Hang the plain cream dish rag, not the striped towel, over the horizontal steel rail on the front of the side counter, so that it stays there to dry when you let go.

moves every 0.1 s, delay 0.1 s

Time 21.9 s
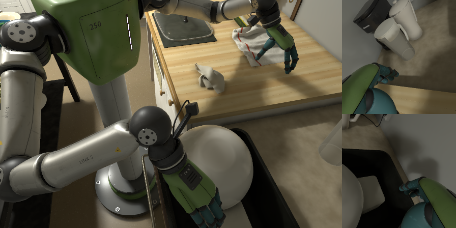C550 R513629299500600500578500437096t515488623i521606624m504606625r487607622l472604602e417619306 L591631423499600500423499564096t515512623i521394624m504394625r487393622l472396602e550625508

hold
R499496503t500506501i500494501m500494500r500494500l500496502
R497491507500499500500t500511501i500489501m500488500r500488500l500491504
R494483514500497500500t500511501i500488501m500488500r500488500
R492477519500496500500t500512500i500488500m500488500r500488500
R492472527500494500500t500512500i500489500m500488500r500488500l501495503
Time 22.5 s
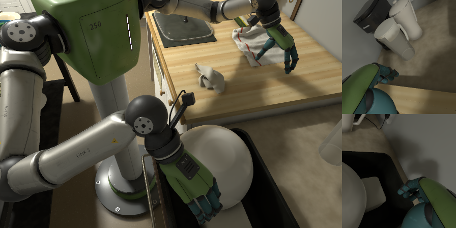C550 R512624303500600500579500439080t515499624i521594626m504595625r488595622l472596606e417617305 L591631423499600500423499564096t515512623i521394624m504394625r487393622l472396602e550625508

R493471535500493500500t500512500i500489500m500488500r500488500l501491503
R496475543500492500500t500513500i500489500m500488500r500488500l501486503
R501484549501491501500t500511500i500488500m500488500r500488500l500484501e518490501
R506491551501490501500t500510500i500494500m500493500r500495500l500488500e518484500
R508496552501490501500t500502500i500494500m500495500r500495500l500496500e520485502
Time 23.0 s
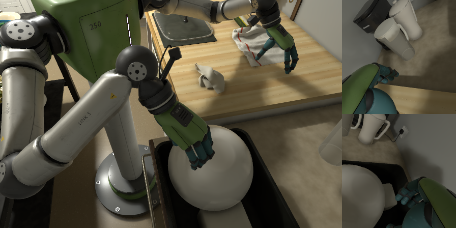C550 R510612325500600500587500451044t515517624i521576626m504576625r488576622l473579609e423612305 L591631423499600500423499564096t515512623i521394624m504394625r487393622l472396602e550625508

R509498553500491500500t500502500m500497500r500497500l500497500e521483503
R509499553500491500500t500499500i500498500m500499500e525487506
R509499553501490500500t501512498i500494499m500497499e528490509
R509501553501490500500t500502500i500499500m500499500e527486509
R509503553501490499500t500508499i500496499m500497500e527489511
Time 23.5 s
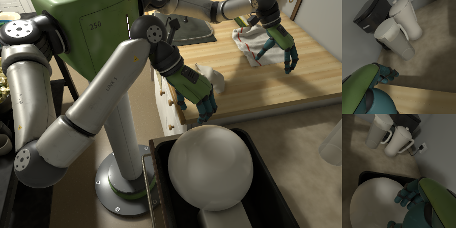C550 R515611353500600500595500468032t515524624i521570625m504572625r488573622l473574609e436605307 L591631423499600500423499564096t515512623i521394624m504394625r487393622l472396602e550625508

R509507552502490499500t499496501i500503501m500500501e529498515
R509511551502490498500i500502500
R508513551502491498500m500501500
R507514551502491498500e524500516
R507515551502490498500e522494516
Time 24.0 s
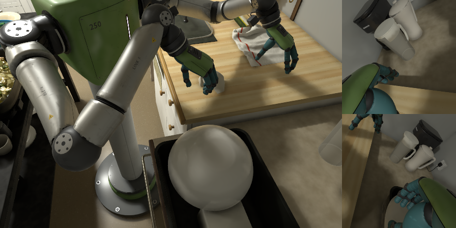C550 R519616382502600502599498485035t515522625i521571625m504571626r488573622l473574609e451604316 L591631423499600500423499564096t515512623i521394624m504394625r487393622l472396602e550625508

R508515550502490497500e523500519
R508515549503491497500e524508523
R508515550503491498500
R507514548502490498500
R507513543502491498500
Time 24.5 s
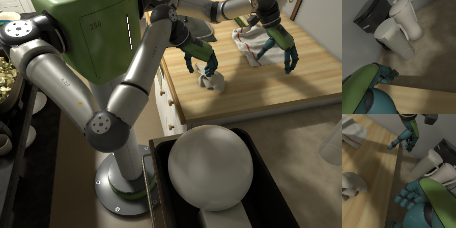C550 R524625409506600507600494503035t515522625i521572625m504572625r488573622l473574609e465605327 L591631423499600500423499564096t515512623i521394624m504394625r487393622l472396602e550625508

R506511536502493498500e515494517
R504508528502495498500e511481509
R503505519501497499500e508478505
R502503510501498499500e504485502
hold
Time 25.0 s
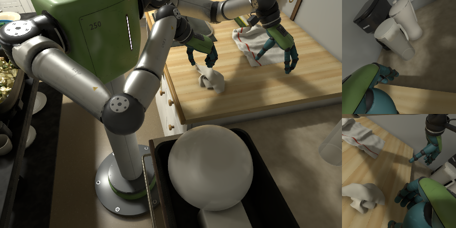C550 R526629425507599509599492513035t515522625i521572625m504572625r488573622l473574609e473600336 L591631423499600500423499564096t515512623i521394624m504394625r487393622l472396602e550625508

R499500500500500500500
R500500500
hold
R503503500
R507508502499501501500
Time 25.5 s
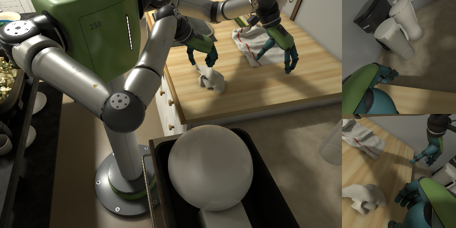C550 R527630426508599510599491514035t515522625i521572625m504572625r488573622l473574609e473599336 L591631423499600500423499564096t515512623i521394624m504394625r487393622l472396602e550625508

R513515504499503502500
R519520506498504502500
R524526508497505503500
R529532509497506503500
R531535510497506503500
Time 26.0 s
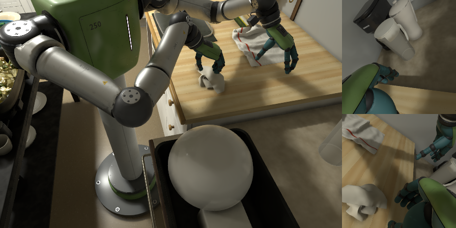C550 R536640429503600506600496507035t515522625i521572625m504572625r488573622l473574609e477602342 L591631423499600500423499564096t515512623i521394624m504394625r487393622l472396602e550625508

R530534509496506503500
R525531508497505503500
R518529506498504502500
R510527503
R504526501499501500500
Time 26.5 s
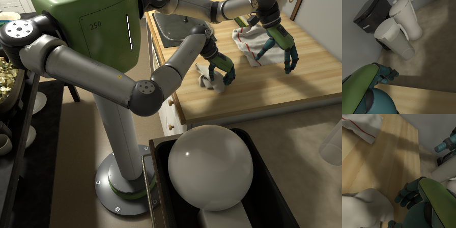C550 R549657432498600501600502498035t515522625i521572625m504572625r488573622l473574609e482608356 L591631423499600500423499564096t515512623i521394624m504394625r487393622l472396602e550625508

R502522500
R500517500
R499511500
R499506499
R500503499
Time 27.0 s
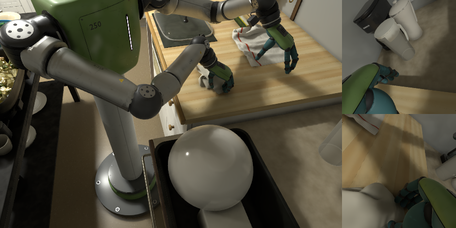C550 R549667432498600500600502498035t515522625i521572625m504572625r488573622l473574609e482614358 L591631423499600500423499564096t515512623i521394624m504394625r487393622l472396602e550625508

R500503500
R500503500
R499503500
hold
hold
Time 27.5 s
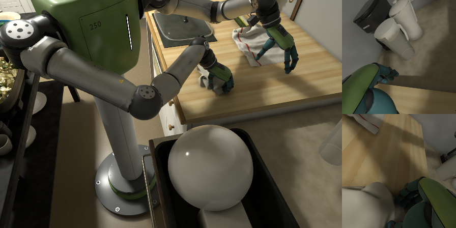C550 R549667432499600500600501498035t515522625i521571625m504571625r488573622l473574609e482614358 L591631423499600500423499564096t515512623i521394624m504394625r487393622l472396602e550625508

Rt500504500i500498500m500497500r500496500l500497500
Rt500506500i500496500m500495500r500495500l500495500e498506500
Rr500495500l500495500
Rt500505500i500496500m500496500r500495500l500495500
R500503499t500505500i500496500m500496500r500495500l500495500
Rt500505500i500496500m500496500r500495500l500495500
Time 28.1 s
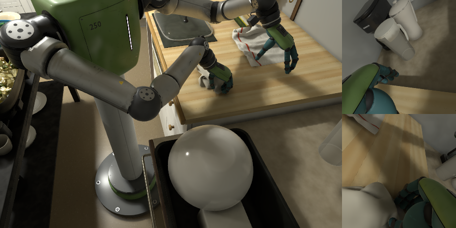C550 R549667432499600500600501498025t515528625i521568625m504567625r488567622l472569609e481616358 L591631423499600500423499564096t515512623i521394624m504394625r487393622l472396602e550625508

Rt500505499i500496500m500496500r500495500l500495500
Rt500505499i500496500m500496500r500495500l500495500
Rt500504500m500496500r500495500l500495500
Ri500497500m500496500r500495500l500495500
Rt500503500i500497500m500496500r500494500l500495500
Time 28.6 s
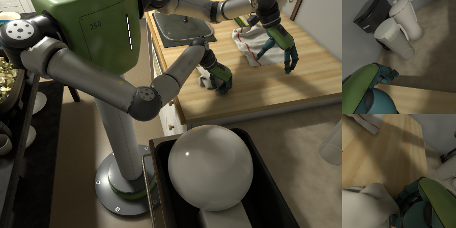C550 R550668432499600500600501498012t515535624i521563625m504561625r488559622l472561609e481616358 L591631423499600500423499564096t515512623i521394624m504394625r487393622l472396602e550625508

Rt500504500i500497500m500496500r500494500l500495500
Rt500504500i500497500m500496500r500494500l500495500
Rt500504500i500497500m500496500r500494500l500495500
Rt500504500m500496500r500495500l500495500
Rt500505500i500497501m500496500l501495500
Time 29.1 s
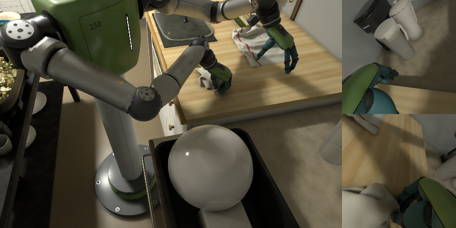C550 R550668432499600500600501498002t515539624i521558625m504555625r487550622l472553609e481616358 L591631423499600500423499564096t515512623i521394624m504394625r487393622l472396602e550625508

Rt500505500m500496500
Rt500506499i500496500m500495500
Rt500506499i500494500m500495500
Rt500502499m500494499
Rt501512496i500494498m500496498
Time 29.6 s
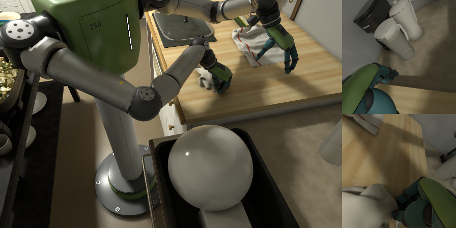C550 R550667432499600500600501498000t515541626i521555626m504551626r487547622l473548609e481616358 L591631423499600500423499564096t515512623i521394624m504394625r487393622l472396602e550625508

Rt503532487i499485493m501491495
Rt506547475i498477488m501487493
Rt507549471i498474486m502486492
hold
Rt506547471
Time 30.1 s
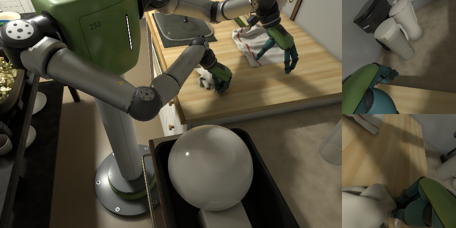C550 R549667432498600500600502498000t516543625i522555626m505550627r487547622l473548609e481616358 L591631423499600500423499564096t515512623i521394624m504394625r487393622l472396602e550625508

hold
hold
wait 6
Re498505501
R500503500
R500501500e497510502
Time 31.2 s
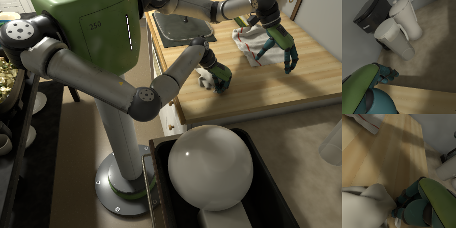C550 R549667432498600500600502498000t516544625i521556626m502549626r487547622l473548609e481616358 L591631423499600500423499564096t515512623i521394624m504394625r487393622l472396602e550625508

R500494500e497511502
R500485499
R500473500
R500465500
R498460499e505478495
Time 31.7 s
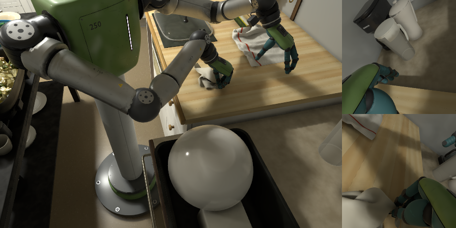C550 R549659432498600500600502498000t516544625i521556627m502549626r488547622l473548609e481617359 L591631423499600500423499564096t515512623i521394624m504394625r487393622l472396602e550625508

R494458497e506462489
R487456493501498501500e504447482
R480457490501497502500e499441477
R472459487501496503500e492439474
R467461485501496504500e485439473
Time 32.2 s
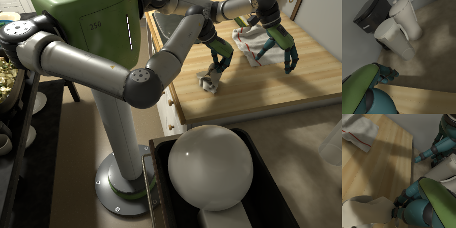C550 R542636429497600501600503501000t516544625i521556627m502549626r488547622l473548609e483595351 L591631423499600500423499564096t515512623i521394624m504394625r487393622l472396602e550625508

R465461484502496504500e479438474
R464461484502495504500e474438477
R465463484502495505500e469441480
R465462484502495505500e467452480
R464462484502495504500e469470479
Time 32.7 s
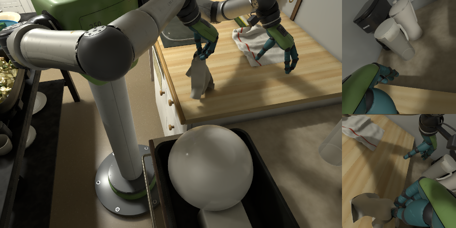C550 R523615421490599503599510509000t516544625i521556627m502549626r488547622l473548609e471563339 L591631423499600500423499564096t515512623i521394624m504394625r487393622l472396602e550625508

R465463484502495504500
R466463484501496504500
R468465484501496504500
R471469487501496504500
R477475489501496503500
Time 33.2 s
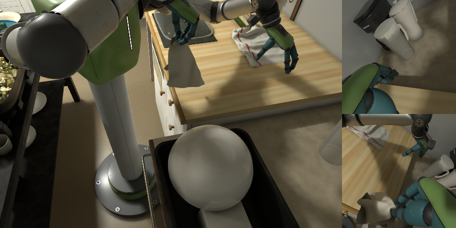C550 R505596412484599504597515517000t516544625i521556627m502549626r488547622l473548609e455552328 L591631423499600500423499564096t515512623i521394624m504394625r487393622l472396602e550625508

R484482493501497502500
R490489495
R495494497
hold
R500500500500500501500
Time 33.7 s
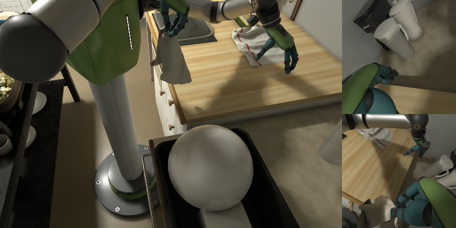C550 R498589409482598505596517520000t516544625i521556627m502549626r488547622l473548609e448550323 L591631423499600500423499564096t515512623i521394624m504394625r487393622l472396602e550625508

hold
hold
hold
hold
hold
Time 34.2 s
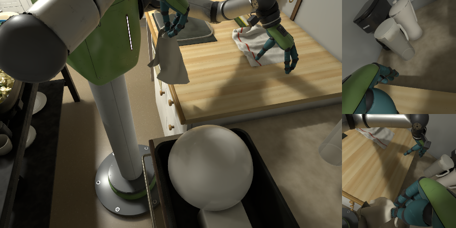C550 R498589409481598505596518520000t516544625i521556627m502549626r488547622l473548609e449550324 L591631423499600500423499564096t515512623i521394624m504394625r487393622l472396602e550625508

hold
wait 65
R500500499500499500500
R500500494500497501500
R500500488500495501500
R500500481500491502500
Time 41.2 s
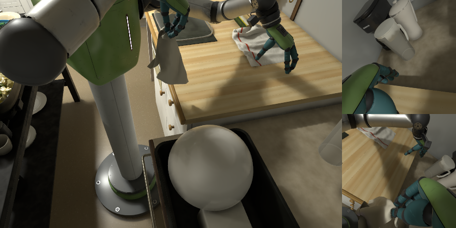C550 R498589408480598504596518523000t516544625i521556627m502549626r488547622l473548609e448551323 L591631423499600500423499564096t515512623i521394624m504394625r487393622l472396602e550625508

R500500474499488503500
R501500468499486503500
R500501463499484504500
R498502461499482504500
R494504461498482503500e483519485
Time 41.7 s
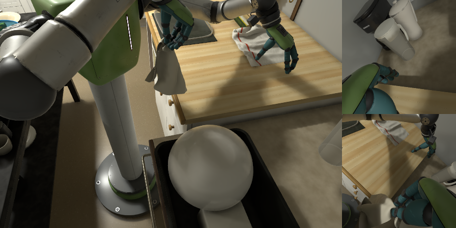C550 R498589391475597497586524546000t516545625i521556627m502548626r488547622l473548609e443561315 L591631423499600500423499564096t515512623i521394624m504394625r487393622l472396602e550625508

R484512463498482501500e476520483
R474519465499483500500
R467524469499484499500
R463526472499485498500
R464527474499486497500
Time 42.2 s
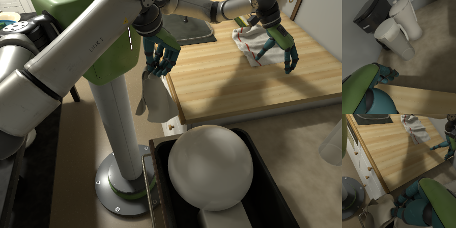C550 R485598372477596487567525570000t516545625i521557627m502548625r488547622l473548609e429575305 L591631423499600500423499564096t515512623i521394624m504394625r487393622l472396602e550625508

R466528472499487497500
R473528471499488496500e453523493
R482527470498489495500
R490528469497490494500
R495528468497490493500
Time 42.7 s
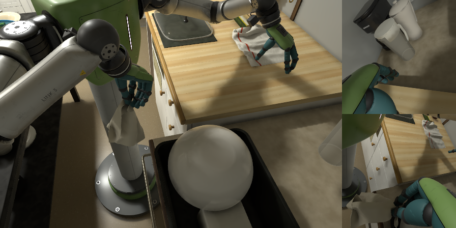C550 R471613356489597480552522583000t516545625i521557627m502548625r488547622l473548609e404589299 L591631423499600500423499564096t515512623i521394624m504394625r487393622l472396602e550625508

R498525471498491493500
R499521475498493494500
R499517480498495495500
R499511487499497497500
R500505494i497470485m503487492
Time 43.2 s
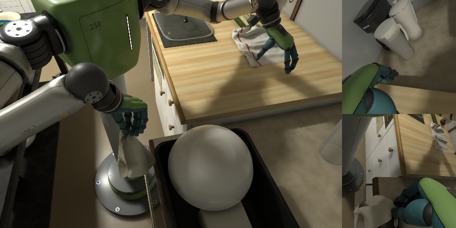C550 R471625342503597476543520588000t516545625i521557627m502548625r488547622l473548609e389597301 L591631423499600500423499564096t515512623i521394624m504394625r487393622l472396602e550625508

Rt506546471
R500500500
hold
R500500500500499499500
hold
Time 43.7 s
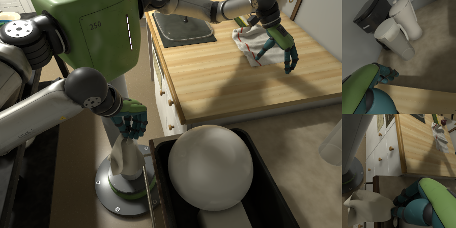C550 R471626341503597476542520588000t517545625i522557627m503548625r488547622l473548609e387597301 L591631423499600500423499564096t515512623i521394624m504394625r487393622l472396602e550625508

R500500500500500500500
hold
hold
hold
hold
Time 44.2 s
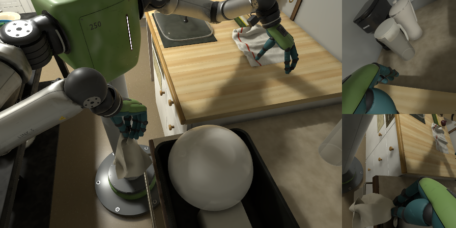C550 R471626341504597476542520589000t517545625i522557627m503548625r488547622l473548609e387598301 L591631423499600500423499564096t515512623i521394624m504394625r487393622l472396602e550625508

hold
hold
hold
hold
hold
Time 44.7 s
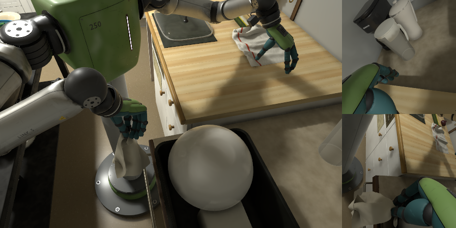C550 R471626341504597476542520589000t517545625i522557627m503548625r488547622l473548609e387598301 L591631423499600500423499564096t515512623i521394624m504394625r487393622l472396602e550625508

hold
hold
hold
hold
hold
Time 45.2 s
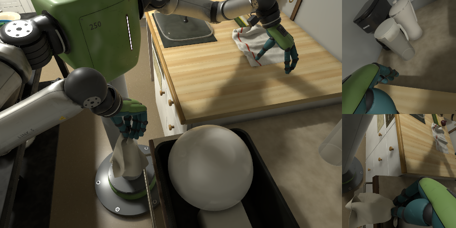C550 R471626341504597476542520589000t517545625i522557627m503548625r488547622l473548609e387598301 L591631423499600500423499564096t515512623i521394624m504394625r487393622l472396602e550625508

hold
hold
hold
hold
hold
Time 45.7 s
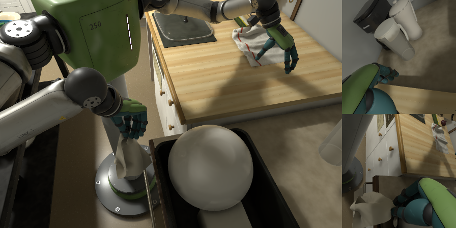C550 R471626341504597476542520589000t517545625i522557627m503548625r488547622l473548609e387598301 L591631423499600500423499564096t515512623i521394624m504394625r487393622l472396602e550625508

hold
hold
hold
hold
hold
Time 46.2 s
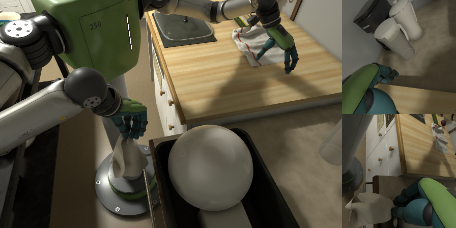C550 R471626341504597476542520589000t517545625i522557627m503548625r488547622l473548609e387598301 L591631423499600500423499564096t515512623i521394624m504394625r487393622l472396602e550625508

hold
hold
hold
hold
hold
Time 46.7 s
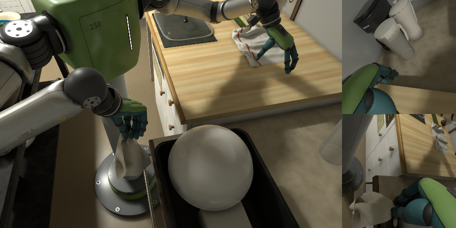C550 R471626341504597476542520589000t517545625i522557627m503548625r488547622l473548609e387598301 L591631423499600500423499564096t515512623i521394624m504394625r487393622l472396602e550625508

R507501502
R516502504500500499500
R523504505
R526505506500501498500
R529505507
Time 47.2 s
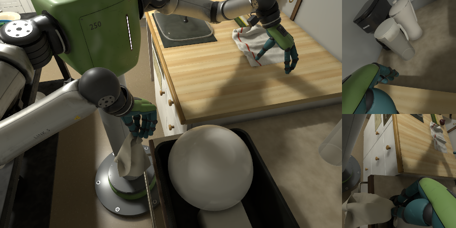C550 R478627343505597476542520588000t517545625i522557627m503548625r488547622l473548609e394599300 L591631423499600500423499564096t515512623i521394624m504394625r487393622l472396602e550625508

R530504507501500498500e527502499
R529505507501500497500
R526507506501501496500
R514514503501502494500
R501520500503502492500
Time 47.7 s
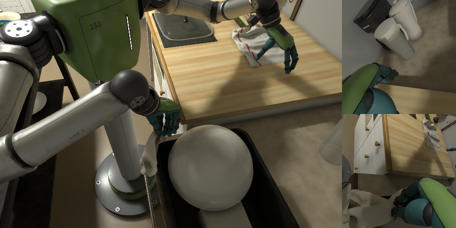C550 R494630347510597478545516588000t517545625i522557627m503548625r488547622l473548609e407601300 L591631423499600500423499564096t515512623i521394624m504394625r487393622l472396602e550625508

R491524497504503490500
R488525495504503490500
R486524495503503490500
R485522495503503490500
R481520493504503490500
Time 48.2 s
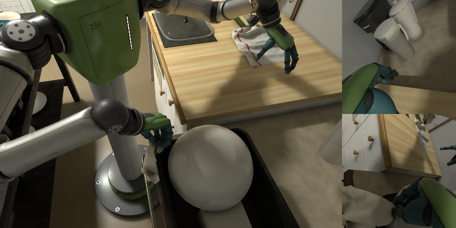C550 R489643345526595483551502586000t517545625i522557627m503548625r488547622l473548609e391609302 L591631423499600500423499564096t515512623i521394624m504394625r487393622l472396602e550625508

R478517490504503490500
R477517488504503489500
R478518487504503489500
R484522486503504490500
R491526487502504491500
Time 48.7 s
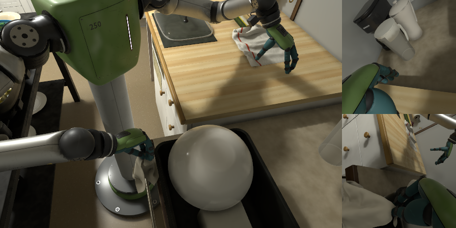C550 R478653339543589487555485582000t517546625i522557627m503548625r488547622l473548609e366608310 L591631423499600500423499564096t515512623i521394624m504394625r487393622l472396602e550625508

R495523489501503493500
R497516492501502495500
R499508496
hold
R500500500
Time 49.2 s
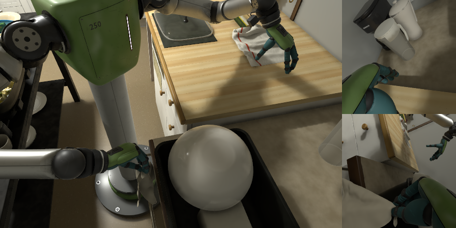C550 R477662335551585487556478580000t517546625i523557627m503548625r488547622l473548609e359607313 L591631423499600500423499564096t515512623i521394624m504394625r487393622l472396602e550625508

hold
hold
hold
hold
hold
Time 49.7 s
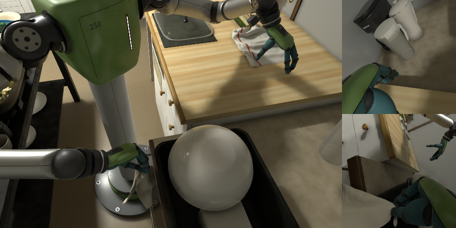C550 R477661335551585487556478580000t517546625i523557627m503548625r488547622l473548609e359607313 L591631423499600500423499564096t515512623i521394624m504394625r487393622l472396602e550625508

hold
hold
hold
hold
hold
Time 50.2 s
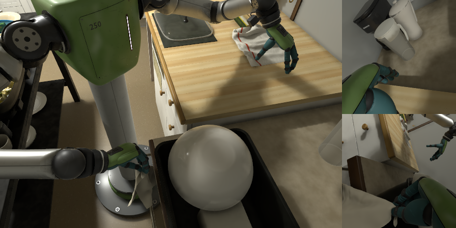C550 R477661335551585487556478580000t517546625i523557627m503548625r488547622l473548609e359607313 L591631423499600500423499564096t515512623i521394624m504394625r487393622l472396602e550625508

hold
hold
hold
hold
hold
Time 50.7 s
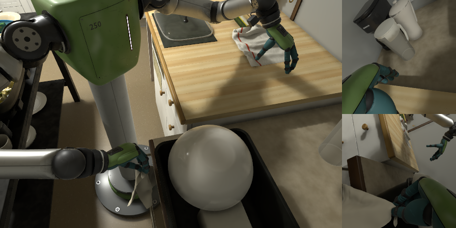C550 R477661335551585487556478580000t517546625i523557627m503548625r488547622l473548609e359607313 L591631423499600500423499564096t515512623i521394624m504394625r487393622l472396602e550625508

hold
R500500500498498498500
R501499500497496497500
R501499500495494496500
R502499501494492494500
R502500501493491493500
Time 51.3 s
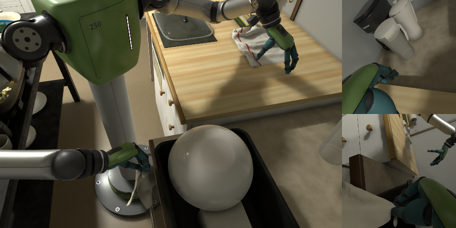C550 R477661335556582486549480585000t517546625i523557627m503548625r488547622l473548609e359608314 L591631423499600500423499564096t515512623i521394624m504394625r487393622l472396602e550625508

R502503500493491493500
R501510499493492494500
R500518499494494494500e501506501
R499523500495495494500
R499527499495495495500
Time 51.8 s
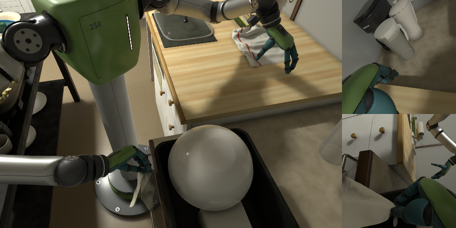C550 R478666335568572486534486593000t517546625i523558627m504548625r488547622l473548609e359610314 L591631423499600500423499564096t515512623i521394624m504394625r487393622l472396602e550625508

R500527499497497497500
R501525499499499498500
R501521499
R500516499499500500500
R500509500
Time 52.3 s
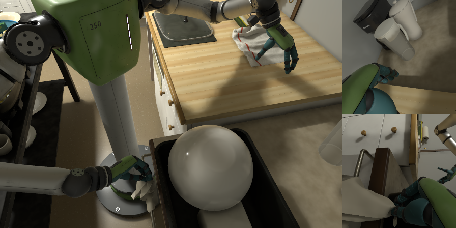C550 R479679334572568486530488595000t517546625i523558627m504548625r488547622l473548609e360618316 L591631423499600500423499564096t515512623i521394624m504394625r487393622l472396602e550625508

hold
hold
hold
hold
hold
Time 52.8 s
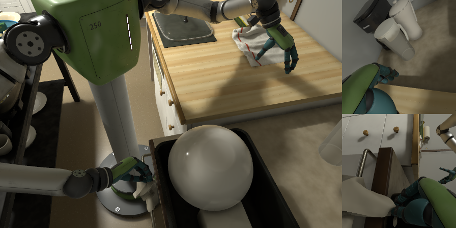C550 R479680334571569485530489595000t517546625i523558627m504548625r488547622l473548609e361619316 L591631423499600500423499564096t515512623i521394624m504394625r487393622l472396602e550625508

hold
hold
hold
hold
R500493500500499500500
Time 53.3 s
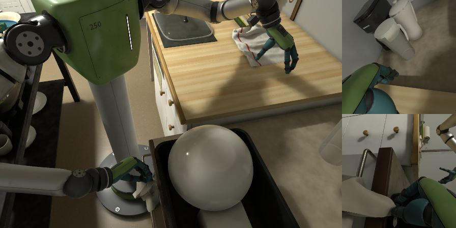C550 R479680334571569485530489595000t517546625i523558627m504548625r488547622l473548609e361619316 L591631423499600500423499564096t515512623i521394624m504394625r487393622l472396602e550625508

R499486500499499500500
R499478501498498500500
R500472502497497500500
R500469501497497500500e498482495
R501468501497497500500
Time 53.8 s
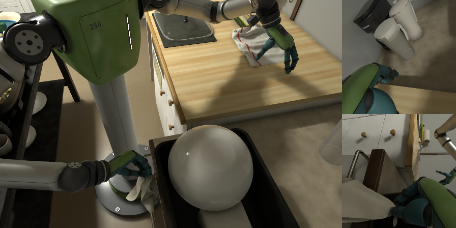C550 R478670335572568485527492596000t517546625i523558627m504548625r488547622l473548609e359614315 L591631423499600500423499564096t515512623i521394624m504394625r487393622l472396602e550625508

R503470502496497500500
R504474503496497500500
R504481502496497500500
R503486501497497500500
R502493501
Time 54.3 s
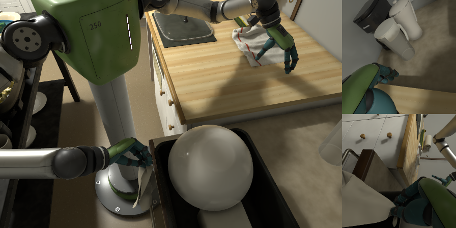C550 R480656335572567484522499598000t518546625i522558627m504548625r488547622l473548609e359608313 L591631423499600500423499564096t515512623i521394624m504394625r487393622l472396602e550625508

hold
hold
R500500500
hold
hold
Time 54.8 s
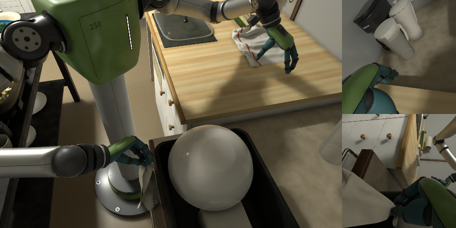C550 R480655336573567485521500598000t518546625i523558627m504548625r488547622l473548609e360608313 L591631423499600500423499564096t515512623i521394624m504394625r487393622l472396602e550625508

hold
hold
hold
hold
hold
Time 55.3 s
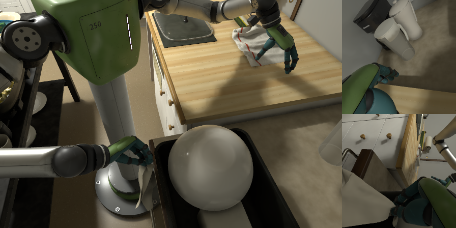C550 R480655336573567485521500598000t518546625i523558627m504548625r488547622l473548609e360608313 L591631423499600500423499564096t515512623i521394624m504394625r487393622l472396602e550625508

hold
hold
hold
hold
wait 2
R499500504500499498500
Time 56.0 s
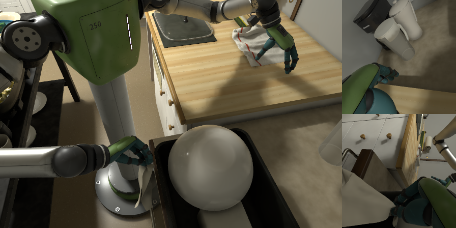C550 R480655336573567485521500598000t518546625i523558627m504548625r488547622l473548609e360608313 L591631423499600500423499564096t515512623i521394624m504394625r487393622l472396602e550625508

R498500510500496496500
R497500515500494493500
R496501519501492491500
R496502521501492490500
R499502520501493491500
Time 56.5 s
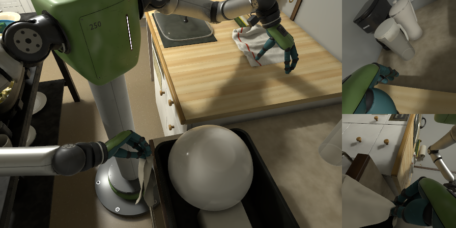C550 R479655343581558493511497599000t518546625i523558627m504548625r488547622l473548609e358609314 L591631423499600500423499564096t515512623i521394624m504394625r487393622l472396602e550625508

R502503519502494492500
R503504518502495492500
R503503515502496493500
R503502512502497495500
R502502506
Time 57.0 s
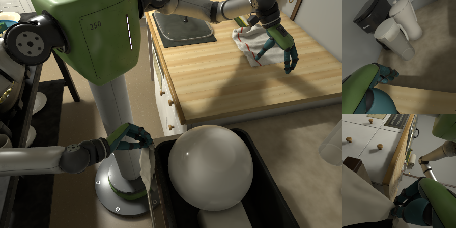C550 R480656353589546502501493600000t518546625i523558627m504547625r488547622l473548609e358615316 L591631423499600500423499564096t515512623i521394624m504394625r487393622l472396602e550625508

R501501503500499499500
hold
hold
hold
hold
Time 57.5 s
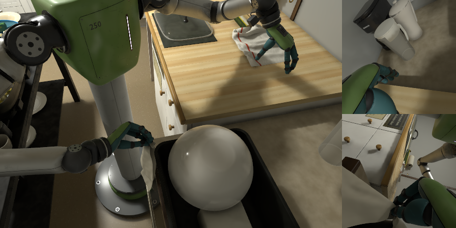C550 R481656354589545504500493600000t518546625i523558627m504547625r488547622l473548609e358616316 L591631423499600500423499564096t515512623i521394624m504394625r487393622l472396602e550625508

hold
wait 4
R499507500
R499515499
R499521500e503507501
R499524499
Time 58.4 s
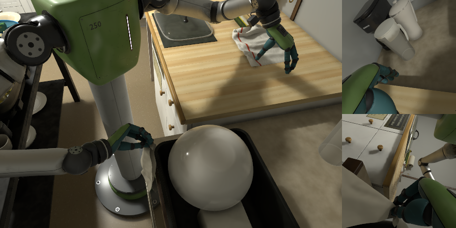C550 R480659354589545504500493600000t518546625i523558627m504547625r488547622l473548609e358618317 L591631423499600500423499564096t515512623i521394624m504394625r487393622l472396602e550625508

R500525498501501501500
R499525497502501502500
R499525496502501502500e500518509
R499524495502502502500e499520511
R499520496502502502500e499516510
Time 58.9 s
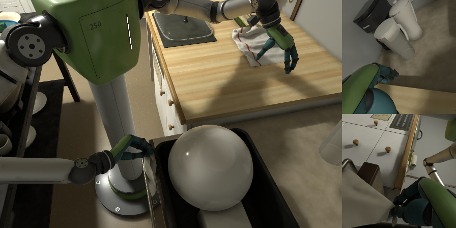C550 R480673353589546504501490600000t518546625i523558627m504547625r488547622l473548609e360625320 L591631423499600500423499564096t515512623i521394624m504394625r487393622l472396602e550625508

R500514497502501501500e500511507
R500508498e501506504
Re500501501
hold
hold
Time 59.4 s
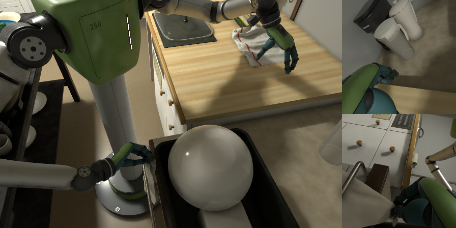C550 R480679351588548503503488599000t518546625i523558627m504547625r488547622l473548609e359630323 L591631423499600500423499564096t515512623i521394624m504394625r487393622l472396602e550625508

hold
hold
hold
hold
hold
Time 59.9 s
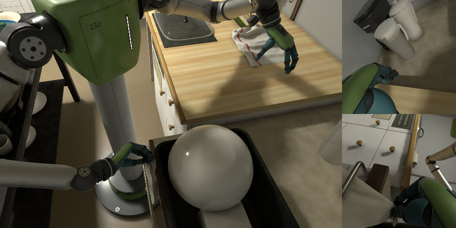C550 R480679351588548503503488599000t518546625i523558627m504547625r488547622l473548609e359630323 L591631423499600500423499564096t515512623i521394624m504394625r487393622l472396602e550625508

hold
hold
hold
hold
hold
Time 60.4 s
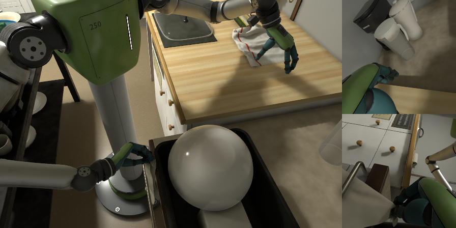C550 R480679351588548503503488599000t518546625i523558627m504547625r488547622l473548609e359630323 L591631423499600500423499564096t515512623i521394624m504394625r487393622l472396602e550625508

hold
hold
hold
hold
hold
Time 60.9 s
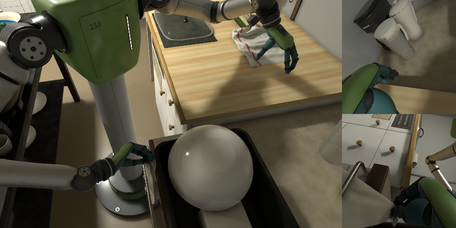C550 R480679351588548503503488599000t518546625i523558627m504547625r488547622l473548609e359630323 L591631423499600500423499564096t515512623i521394624m504394625r487393622l472396602e550625508

hold
hold
hold
hold
hold
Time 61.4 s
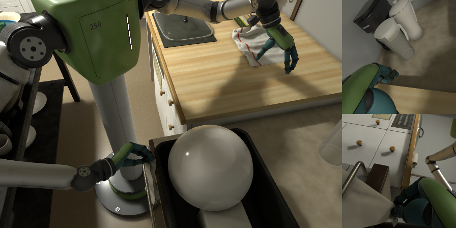C550 R480679351588548503503488599000t518546625i523558627m504547625r488547622l473548609e359630323 L591631423499600500423499564096t515512623i521394624m504394625r487393622l472396602e550625508

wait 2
R496499499502501502500
R490499496503503504500
R484499494505505506500e486488503
R480500492507507508500e483488506
R475504490509508509500e480487508
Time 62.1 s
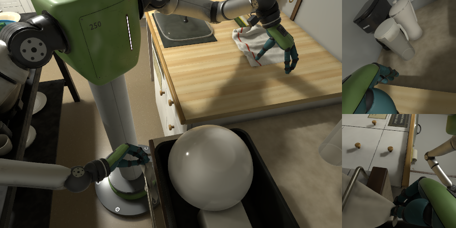C550 R475679349584554502510482598000t518546625i523558627m504547625r488547622l473548609e356627323 L591631423499600500423499564096t515512623i521394624m504394625r487393622l472396602e550625508

R473508489510510510500e479488510
R471512488510511511500e479489512
R471515488510511511500e481491513
R474518488511511510500e484496513
R477521489511512510500e487502515
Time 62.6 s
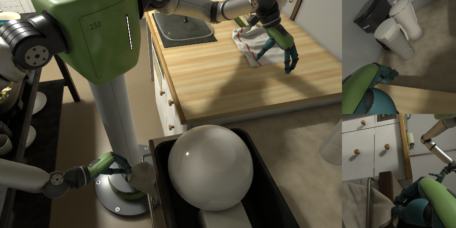C550 R459686343572569498532468589000t518546625i523558627m504547625r488547622l473548609e345621329 L591631423499600500423499564096t515512623i521394624m504394625r487393622l472396602e550625508

R482527490510512510500e491510515
R486532491510512509500e496513512
R488534491511512509500
R491534491511513509500
R499536493511513509500
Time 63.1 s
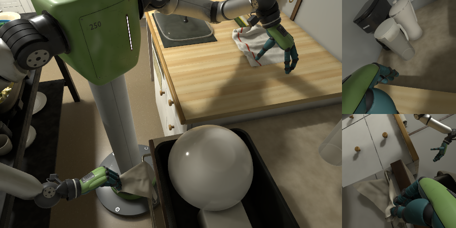C550 R450702338559581499557459571000t517546625i523558627m504547625r488547622l473548609e342626336 L591631423499600500423499564096t515512623i521394624m504394625r487393622l472396602e550625508

R506537495510513509500
R510536497510513508500e515524504
R511535497510512507500e516523503
R514531498509511507500
R516525499507510506500
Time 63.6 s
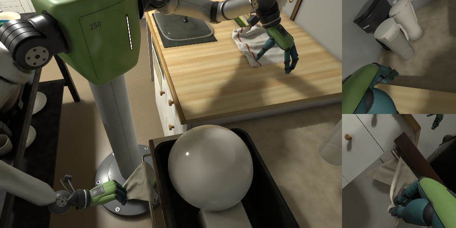C550 R454722335547588504577457547000t517546625i523558627m504547625r488547622l473548609e348638339 L591631423499600500423499564096t515512623i521394624m504394625r487393622l472396602e550625508

R518521500506509505500
R519518501506509504500
R515514501505507503500
R511510501504505502500
hold
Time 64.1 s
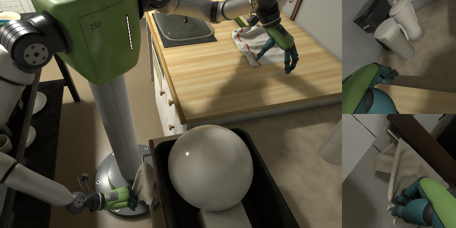C550 R462732336541591508586459530000t517546625i523558627m504548625r488547622l473548609e357648340 L591631423499600500423499564096t515512623i521394624m504394625r487393622l472396602e550625508

R502501500
hold
hold
hold
hold
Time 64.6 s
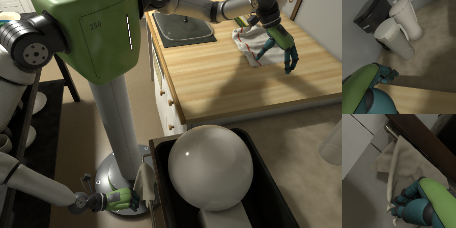C550 R463733336540591508587459529000t517546625i523558627m504548625r488547622l473548609e359649340 L591631423499600500423499564096t515512623i521394624m504394625r487393622l472396602e550625508

hold
hold
hold
hold
hold
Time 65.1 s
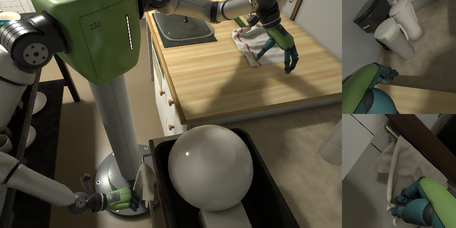C550 R463733336540591508587459529000t517546625i523558627m504548625r488547622l473548609e359649340 L591631423499600500423499564096t515512623i521394624m504394625r487393622l472396602e550625508

hold
hold
hold
R495494500
R490486499
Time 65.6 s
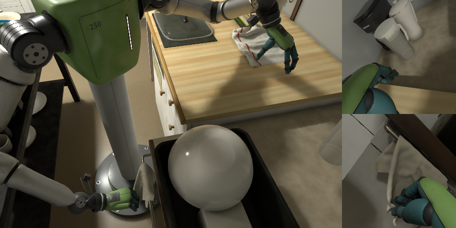C550 R463732336540591508587459529000t517546625i523558627m504548625r488547622l473548609e359649340 L591631423499600500423499564096t515512623i521394624m504394625r487393622l472396602e550625508

R484477498e482477491
R482470498
R483462499
R488456499
R496453499
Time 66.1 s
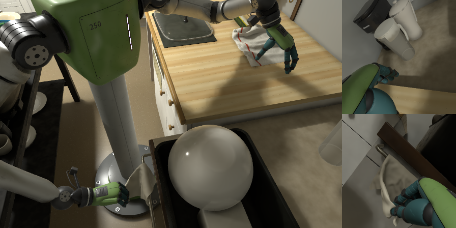C550 R455716335540591508587459529000t517546625i523558627m504548625r488547622l473548609e349636336 L591631423499600500423499564096t515512623i521394624m504394625r487393622l472396602e550625508

R504453501e494462480
R513456503e503467478
R520462504
R525471505
R526479506t505544472
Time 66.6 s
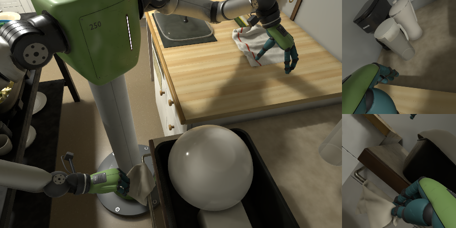C550 R460693336540591508587459529000t517546625i523558627m504548625r488547622l473548609e347618325 L591631423499600500423499564096t515512623i521394624m504394625r487393622l472396602e550625508

R521487505
R515491504
R509495503
hold
hold
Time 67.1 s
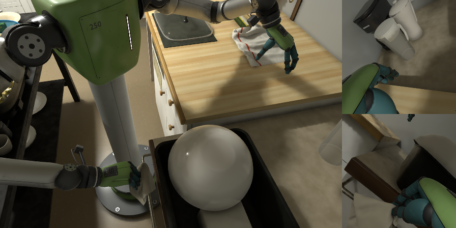C550 R469688338540591508587459529000t517546625i523558627m504548625r488547622l473548609e355615319 L591631423499600500423499564096t515512623i521394624m504394625r487393622l472396602e550625508

hold
hold
hold
hold
R500497501498498499500
R500493503496496498500
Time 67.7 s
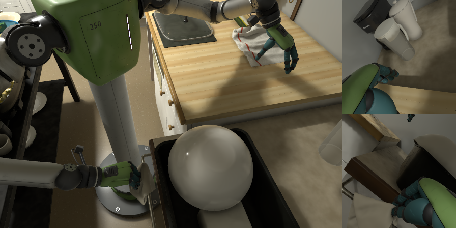C550 R469688338540591508587459529000t517546625i523558627m504548625r488547622l473548609e355615319 L591631423499600500423499564096t515512623i521394624m504394625r487393622l472396602e550625508

R501488504494494497500
R502485505493491496500
R501482507491489494500
R501479508489488493500
R502477509488487493500
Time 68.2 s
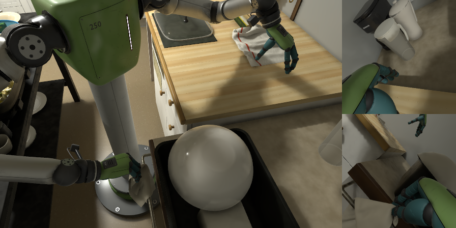C550 R469680341547588502577458548000t517546625i523558627m504548625r488547622l473548609e353613319 L591631423499600500423499564096t515512623i521394624m504394625r487393622l472396602e550625508

R502477508488486494500
R502479508489486494500
R503480508490485494500
R504482508491484495500e505498496
R505483507491484496500
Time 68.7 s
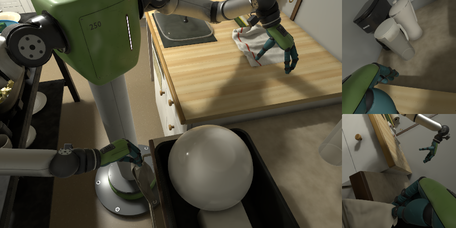C550 R471668345557582498556463574000t517546625i523558627m504548625r488547622l473548609e352611319 L591631423499600500423499564096t515512623i521394624m504394625r487393622l472396602e550625508

R505483507491484496500
R504483507491484496500
R504484507491484495500
R504486507491485495500
R505490506492488492500
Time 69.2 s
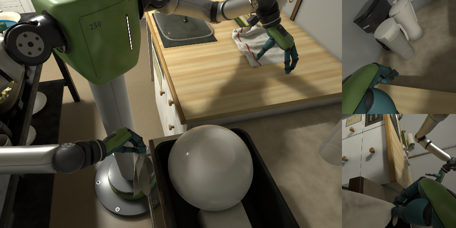C550 R474659350564577502528474593000t518546625i523558627m504547625r488547622l473548609e356612316 L591631423499600500423499564096t515512623i521394624m504394625r487393622l472396602e550625508

R506495505493492490500
R506498505494494488500
R506500504494495487500
R506500504494495486500
R506500504494495487500
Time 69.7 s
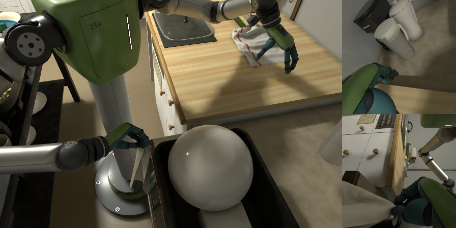C550 R477656352578562502510483598000t518547625i523558627m504547625r488547622l473548609e357615317 L591631423499600500423499564096t515512623i521394624m504394625r487393622l472396602e550625508

R506501504494495488500
R505501504495496489500
R504500502496497492500
R503500501497498495500
R501500501498499497500
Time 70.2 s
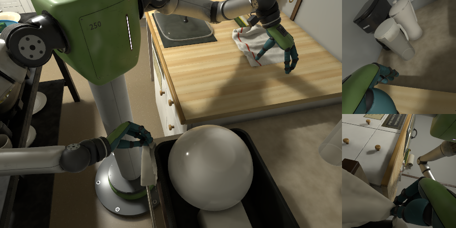C550 R480656354589546503501492600000t518547625i523558627m504547625r488547622l473548609e357620319 L591631423499600500423499564096t515512623i521394624m504394625r487393622l472396602e550625508

hold
hold
hold
hold
hold
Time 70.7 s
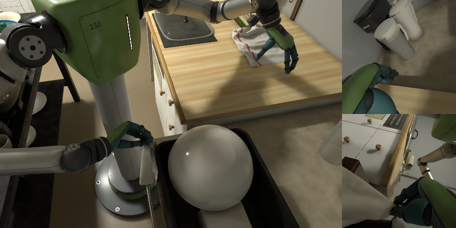C550 R480656354589545503500493600000t518547625i523558627m504547625r488547622l473548609e357621319 L591631423499600500423499564096t515512623i521394624m504394625r487393622l472396602e550625508

hold
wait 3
R500508500
R500515500501500500500e502506501
R500520500
R501522500501500501500
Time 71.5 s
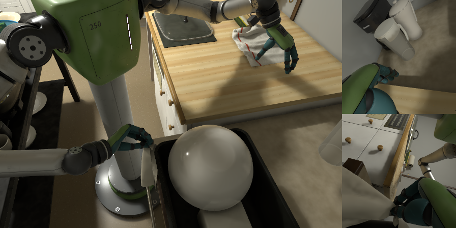C550 R480660354589545504500492600000t518547625i523558627m504547625r488547622l473548609e357622320 L591631423499600500423499564096t515512623i521394624m504394625r487393622l472396602e550625508

R500524500
R500524498502501502500
R500523497503502502500
R500522496503502502500
R499523495503502502500
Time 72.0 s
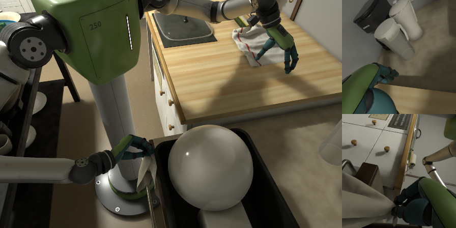C550 R481673353588547504502488599000t518547625i523558627m504547625r488547622l473548609e358629323 L591631423499600500423499564096t515512623i521394624m504394625r487393622l472396602e550625508

R499522495503502502500e503508503
R500519497502501502500
R500515497501501502500
hold
R500503499
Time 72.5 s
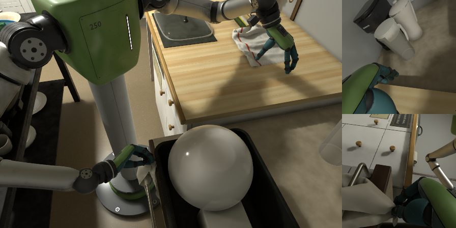C550 R480683351587550504505484599000t518547625i523558627m504547625r488547622l473548609e360634325 L591631423499600500423499564096t515512623i521394624m504394625r487393622l472396602e550625508

hold
R500500500
hold
hold
hold
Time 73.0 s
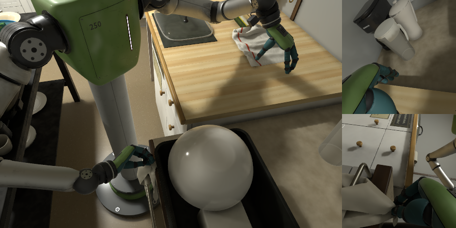C550 R480683351586550504505484599000t518547625i523558627m504547625r488547622l473548609e360634325 L591631423499600500423499564096t515512623i521394624m504394625r487393622l472396602e550625508

hold
R500500500501500500500
hold
hold
hold
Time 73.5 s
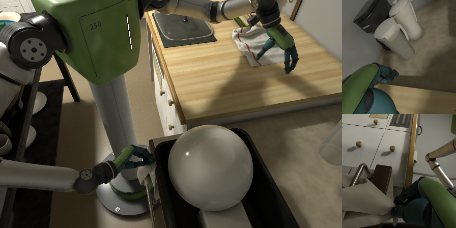C550 R480683351586550504505483598000t518547625i523558627m504547625r488547622l473548609e360634325 L591631423499600500423499564096t515512623i521394624m504394625r487393622l472396602e550625508

hold
hold
hold
hold
hold
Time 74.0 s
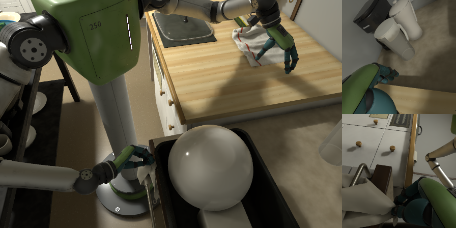C550 R480683351586550504505483598000t518547625i523558627m504547625r488547622l473548609e360634325 L591631423499600500423499564096t515512623i521394624m504394625r487393622l472396602e550625508

hold
hold
R498502497501501501500
R495504493503503503500
R491506489506506506500
R489508486507508508500
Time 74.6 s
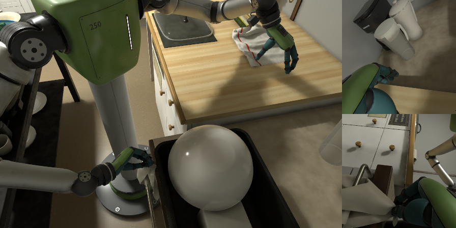C550 R479684349585553503509480598000t518547625i523558627m504547625r488547622l473548609e359634325 L591631423499600500423499564096t515512623i521394624m504394625r487393622l472396602e550625508

R487511484509509509500
R485513481510510510500
R485514479511511511500e492497504
R488513478511512510500
R488514479511512510500
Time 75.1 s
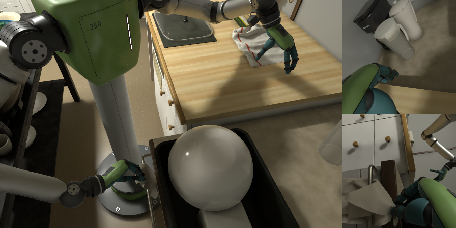C550 R471691339574567500531466589000t518547625i523558627m504547625r488547622l473548609e355631326 L591631423499600500423499564096t515512623i521394624m504394625r487393622l472396602e550625508

R488514479511512511500
R491516481511512510500
R494518483511513509500
R496520485512513509500
R497521486511513509500
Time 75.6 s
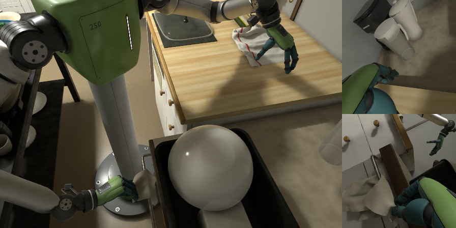C550 R466700329560580500557457570000t518547625i523558627m504547625r488547622l473548609e354630327 L591631423499600500423499564096t515512623i521394624m504394625r487393622l472396602e550625508

R498520487510513508500
R498518490510511507500
R500515493508509506500
R503513496507509505500
R505511498506508504500
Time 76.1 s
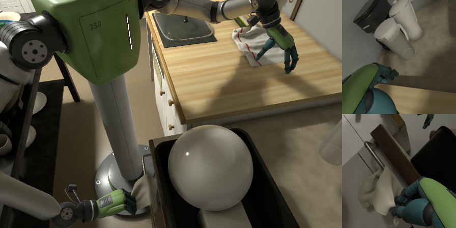C550 R465710323549587504575455549000t518547625i523558627m504547625r488547622l473548609e356634328 L591631423499600500423499564096t515512623i521394624m504394625r487393622l472396602e550625508

R505511498506508504500
R505511498507508504500
R505510499506507504500
R505508499505506503500e504507503
R503506499504505502500e502507504
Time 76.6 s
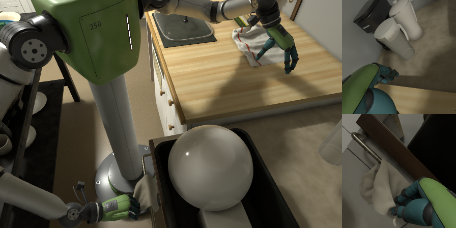C550 R467716323544590508584456532000t518547624i523558627m504547625r488547622l473548609e359638328 L591631423499600500423499564096t515512623i521394624m504394625r487393622l472396602e550625508

R501504500e501504503
Re500501501
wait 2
Rt504542474i496470486m502489494r500501500l499501500
Rt501522488i497485493m501502498r499509501l499507501
Rt498489500i498508499m500519501r499520501l497524502
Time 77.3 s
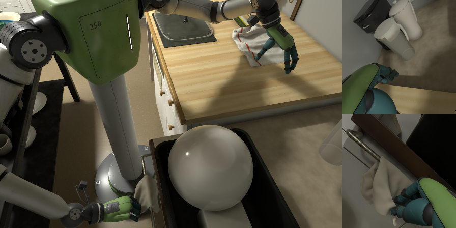C550 R468718322543590509585456528000t517547624i523558627m503547625r488547622l473549609e360640329 L591631423499600500423499564096t515512623i521394624m504394625r487393622l472396602e550625508

Rt498472501i499518499m500531501r500527500l498529500
Rt498466501i500520498m501529501l500521500
Rt499471500r501510499l502512498
Rt499487499i500506499m501506499r500507499l502506499
Rt500496500
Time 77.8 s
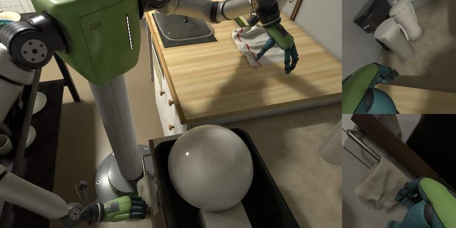C550 R468718322543590509585456528046t515518625i521579625m504579626r487575622l471578610e360640329 L591631423499600500423499564096t515512623i521394624m504394625r487393622l472396602e550625508

hold
Rt500501500
hold
hold
hold
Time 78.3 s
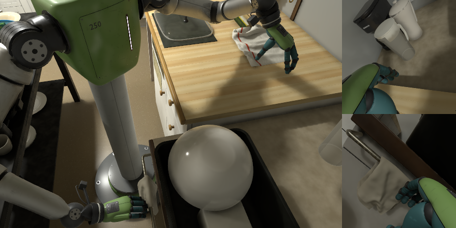C550 R468718322543590509585456528051t515514625i521579625m504580625r487579621l472581609e360640329 L591631423499600500423499564096t515512623i521394624m504394625r487393622l472396602e550625508

hold
hold
hold
R499498499
R495494497
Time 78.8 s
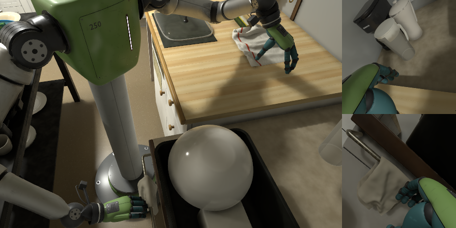C550 R468718322543590509585456528051t515514624i521579625m504580625r487579621l472581609e360640329 L591631423499600500423499564096t515512623i521394624m504394625r487393622l472396602e550625508

R491490494
R488488492
R486487491e488489500
R483486490e486489503
R478486488e484487504
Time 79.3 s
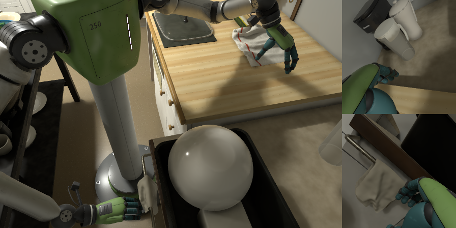C550 R463712319543590509585456528051t515514624i521579625m504580625r487579621l472581609e356635329 L591631423499600500423499564096t515512623i521394624m504394625r487393622l472396602e550625508

R472485486e481485506
R468484484e480485508
R469485485e481488510
R474487487e485493510
R481491491e490495508
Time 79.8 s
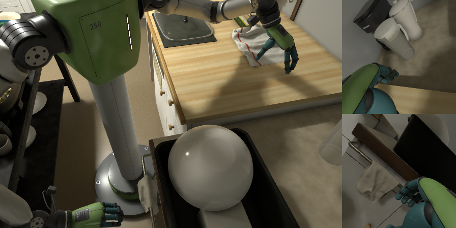C550 R448704312543590509585456528051t515514624i521579625m504580625r487579621l472581609e346627333 L591631423499600500423499564096t515512623i521394624m504394625r487393622l472396602e550625508

R488494494e494496504
R495498497e498498501
hold
R500500500
hold
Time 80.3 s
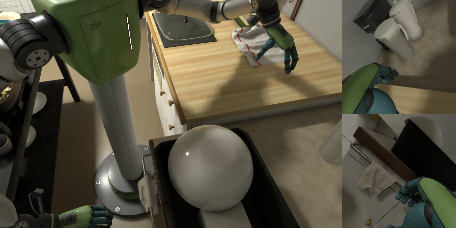C550 R442701309543590509585456528051t515514624i521579625m504580625r487579621l472581609e342626335 L591631423499600500423499564096t515512623i521394624m504394625r487393622l472396602e550625508

hold
hold
hold
hold
hold
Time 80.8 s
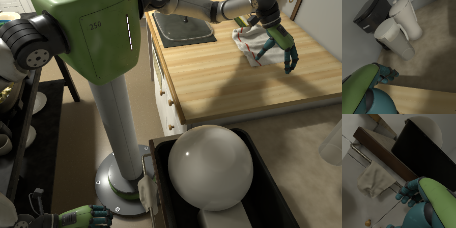C550 R442701309543590509586456528051t515514624i521579625m504580625r487579621l472581609e342625335 L591631423499600500423499564096t515512623i521394624m504394625r487393622l472396602e550625508

hold
hold
hold
hold
hold
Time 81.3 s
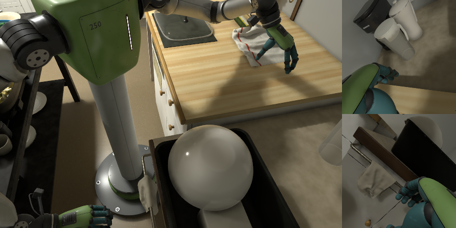C550 R442701309543590509586456528051t515514624i521579625m504580625r487579621l472581609e342625335 L591631423499600500423499564096t515512623i521394624m504394625r487393622l472396602e550625508

done
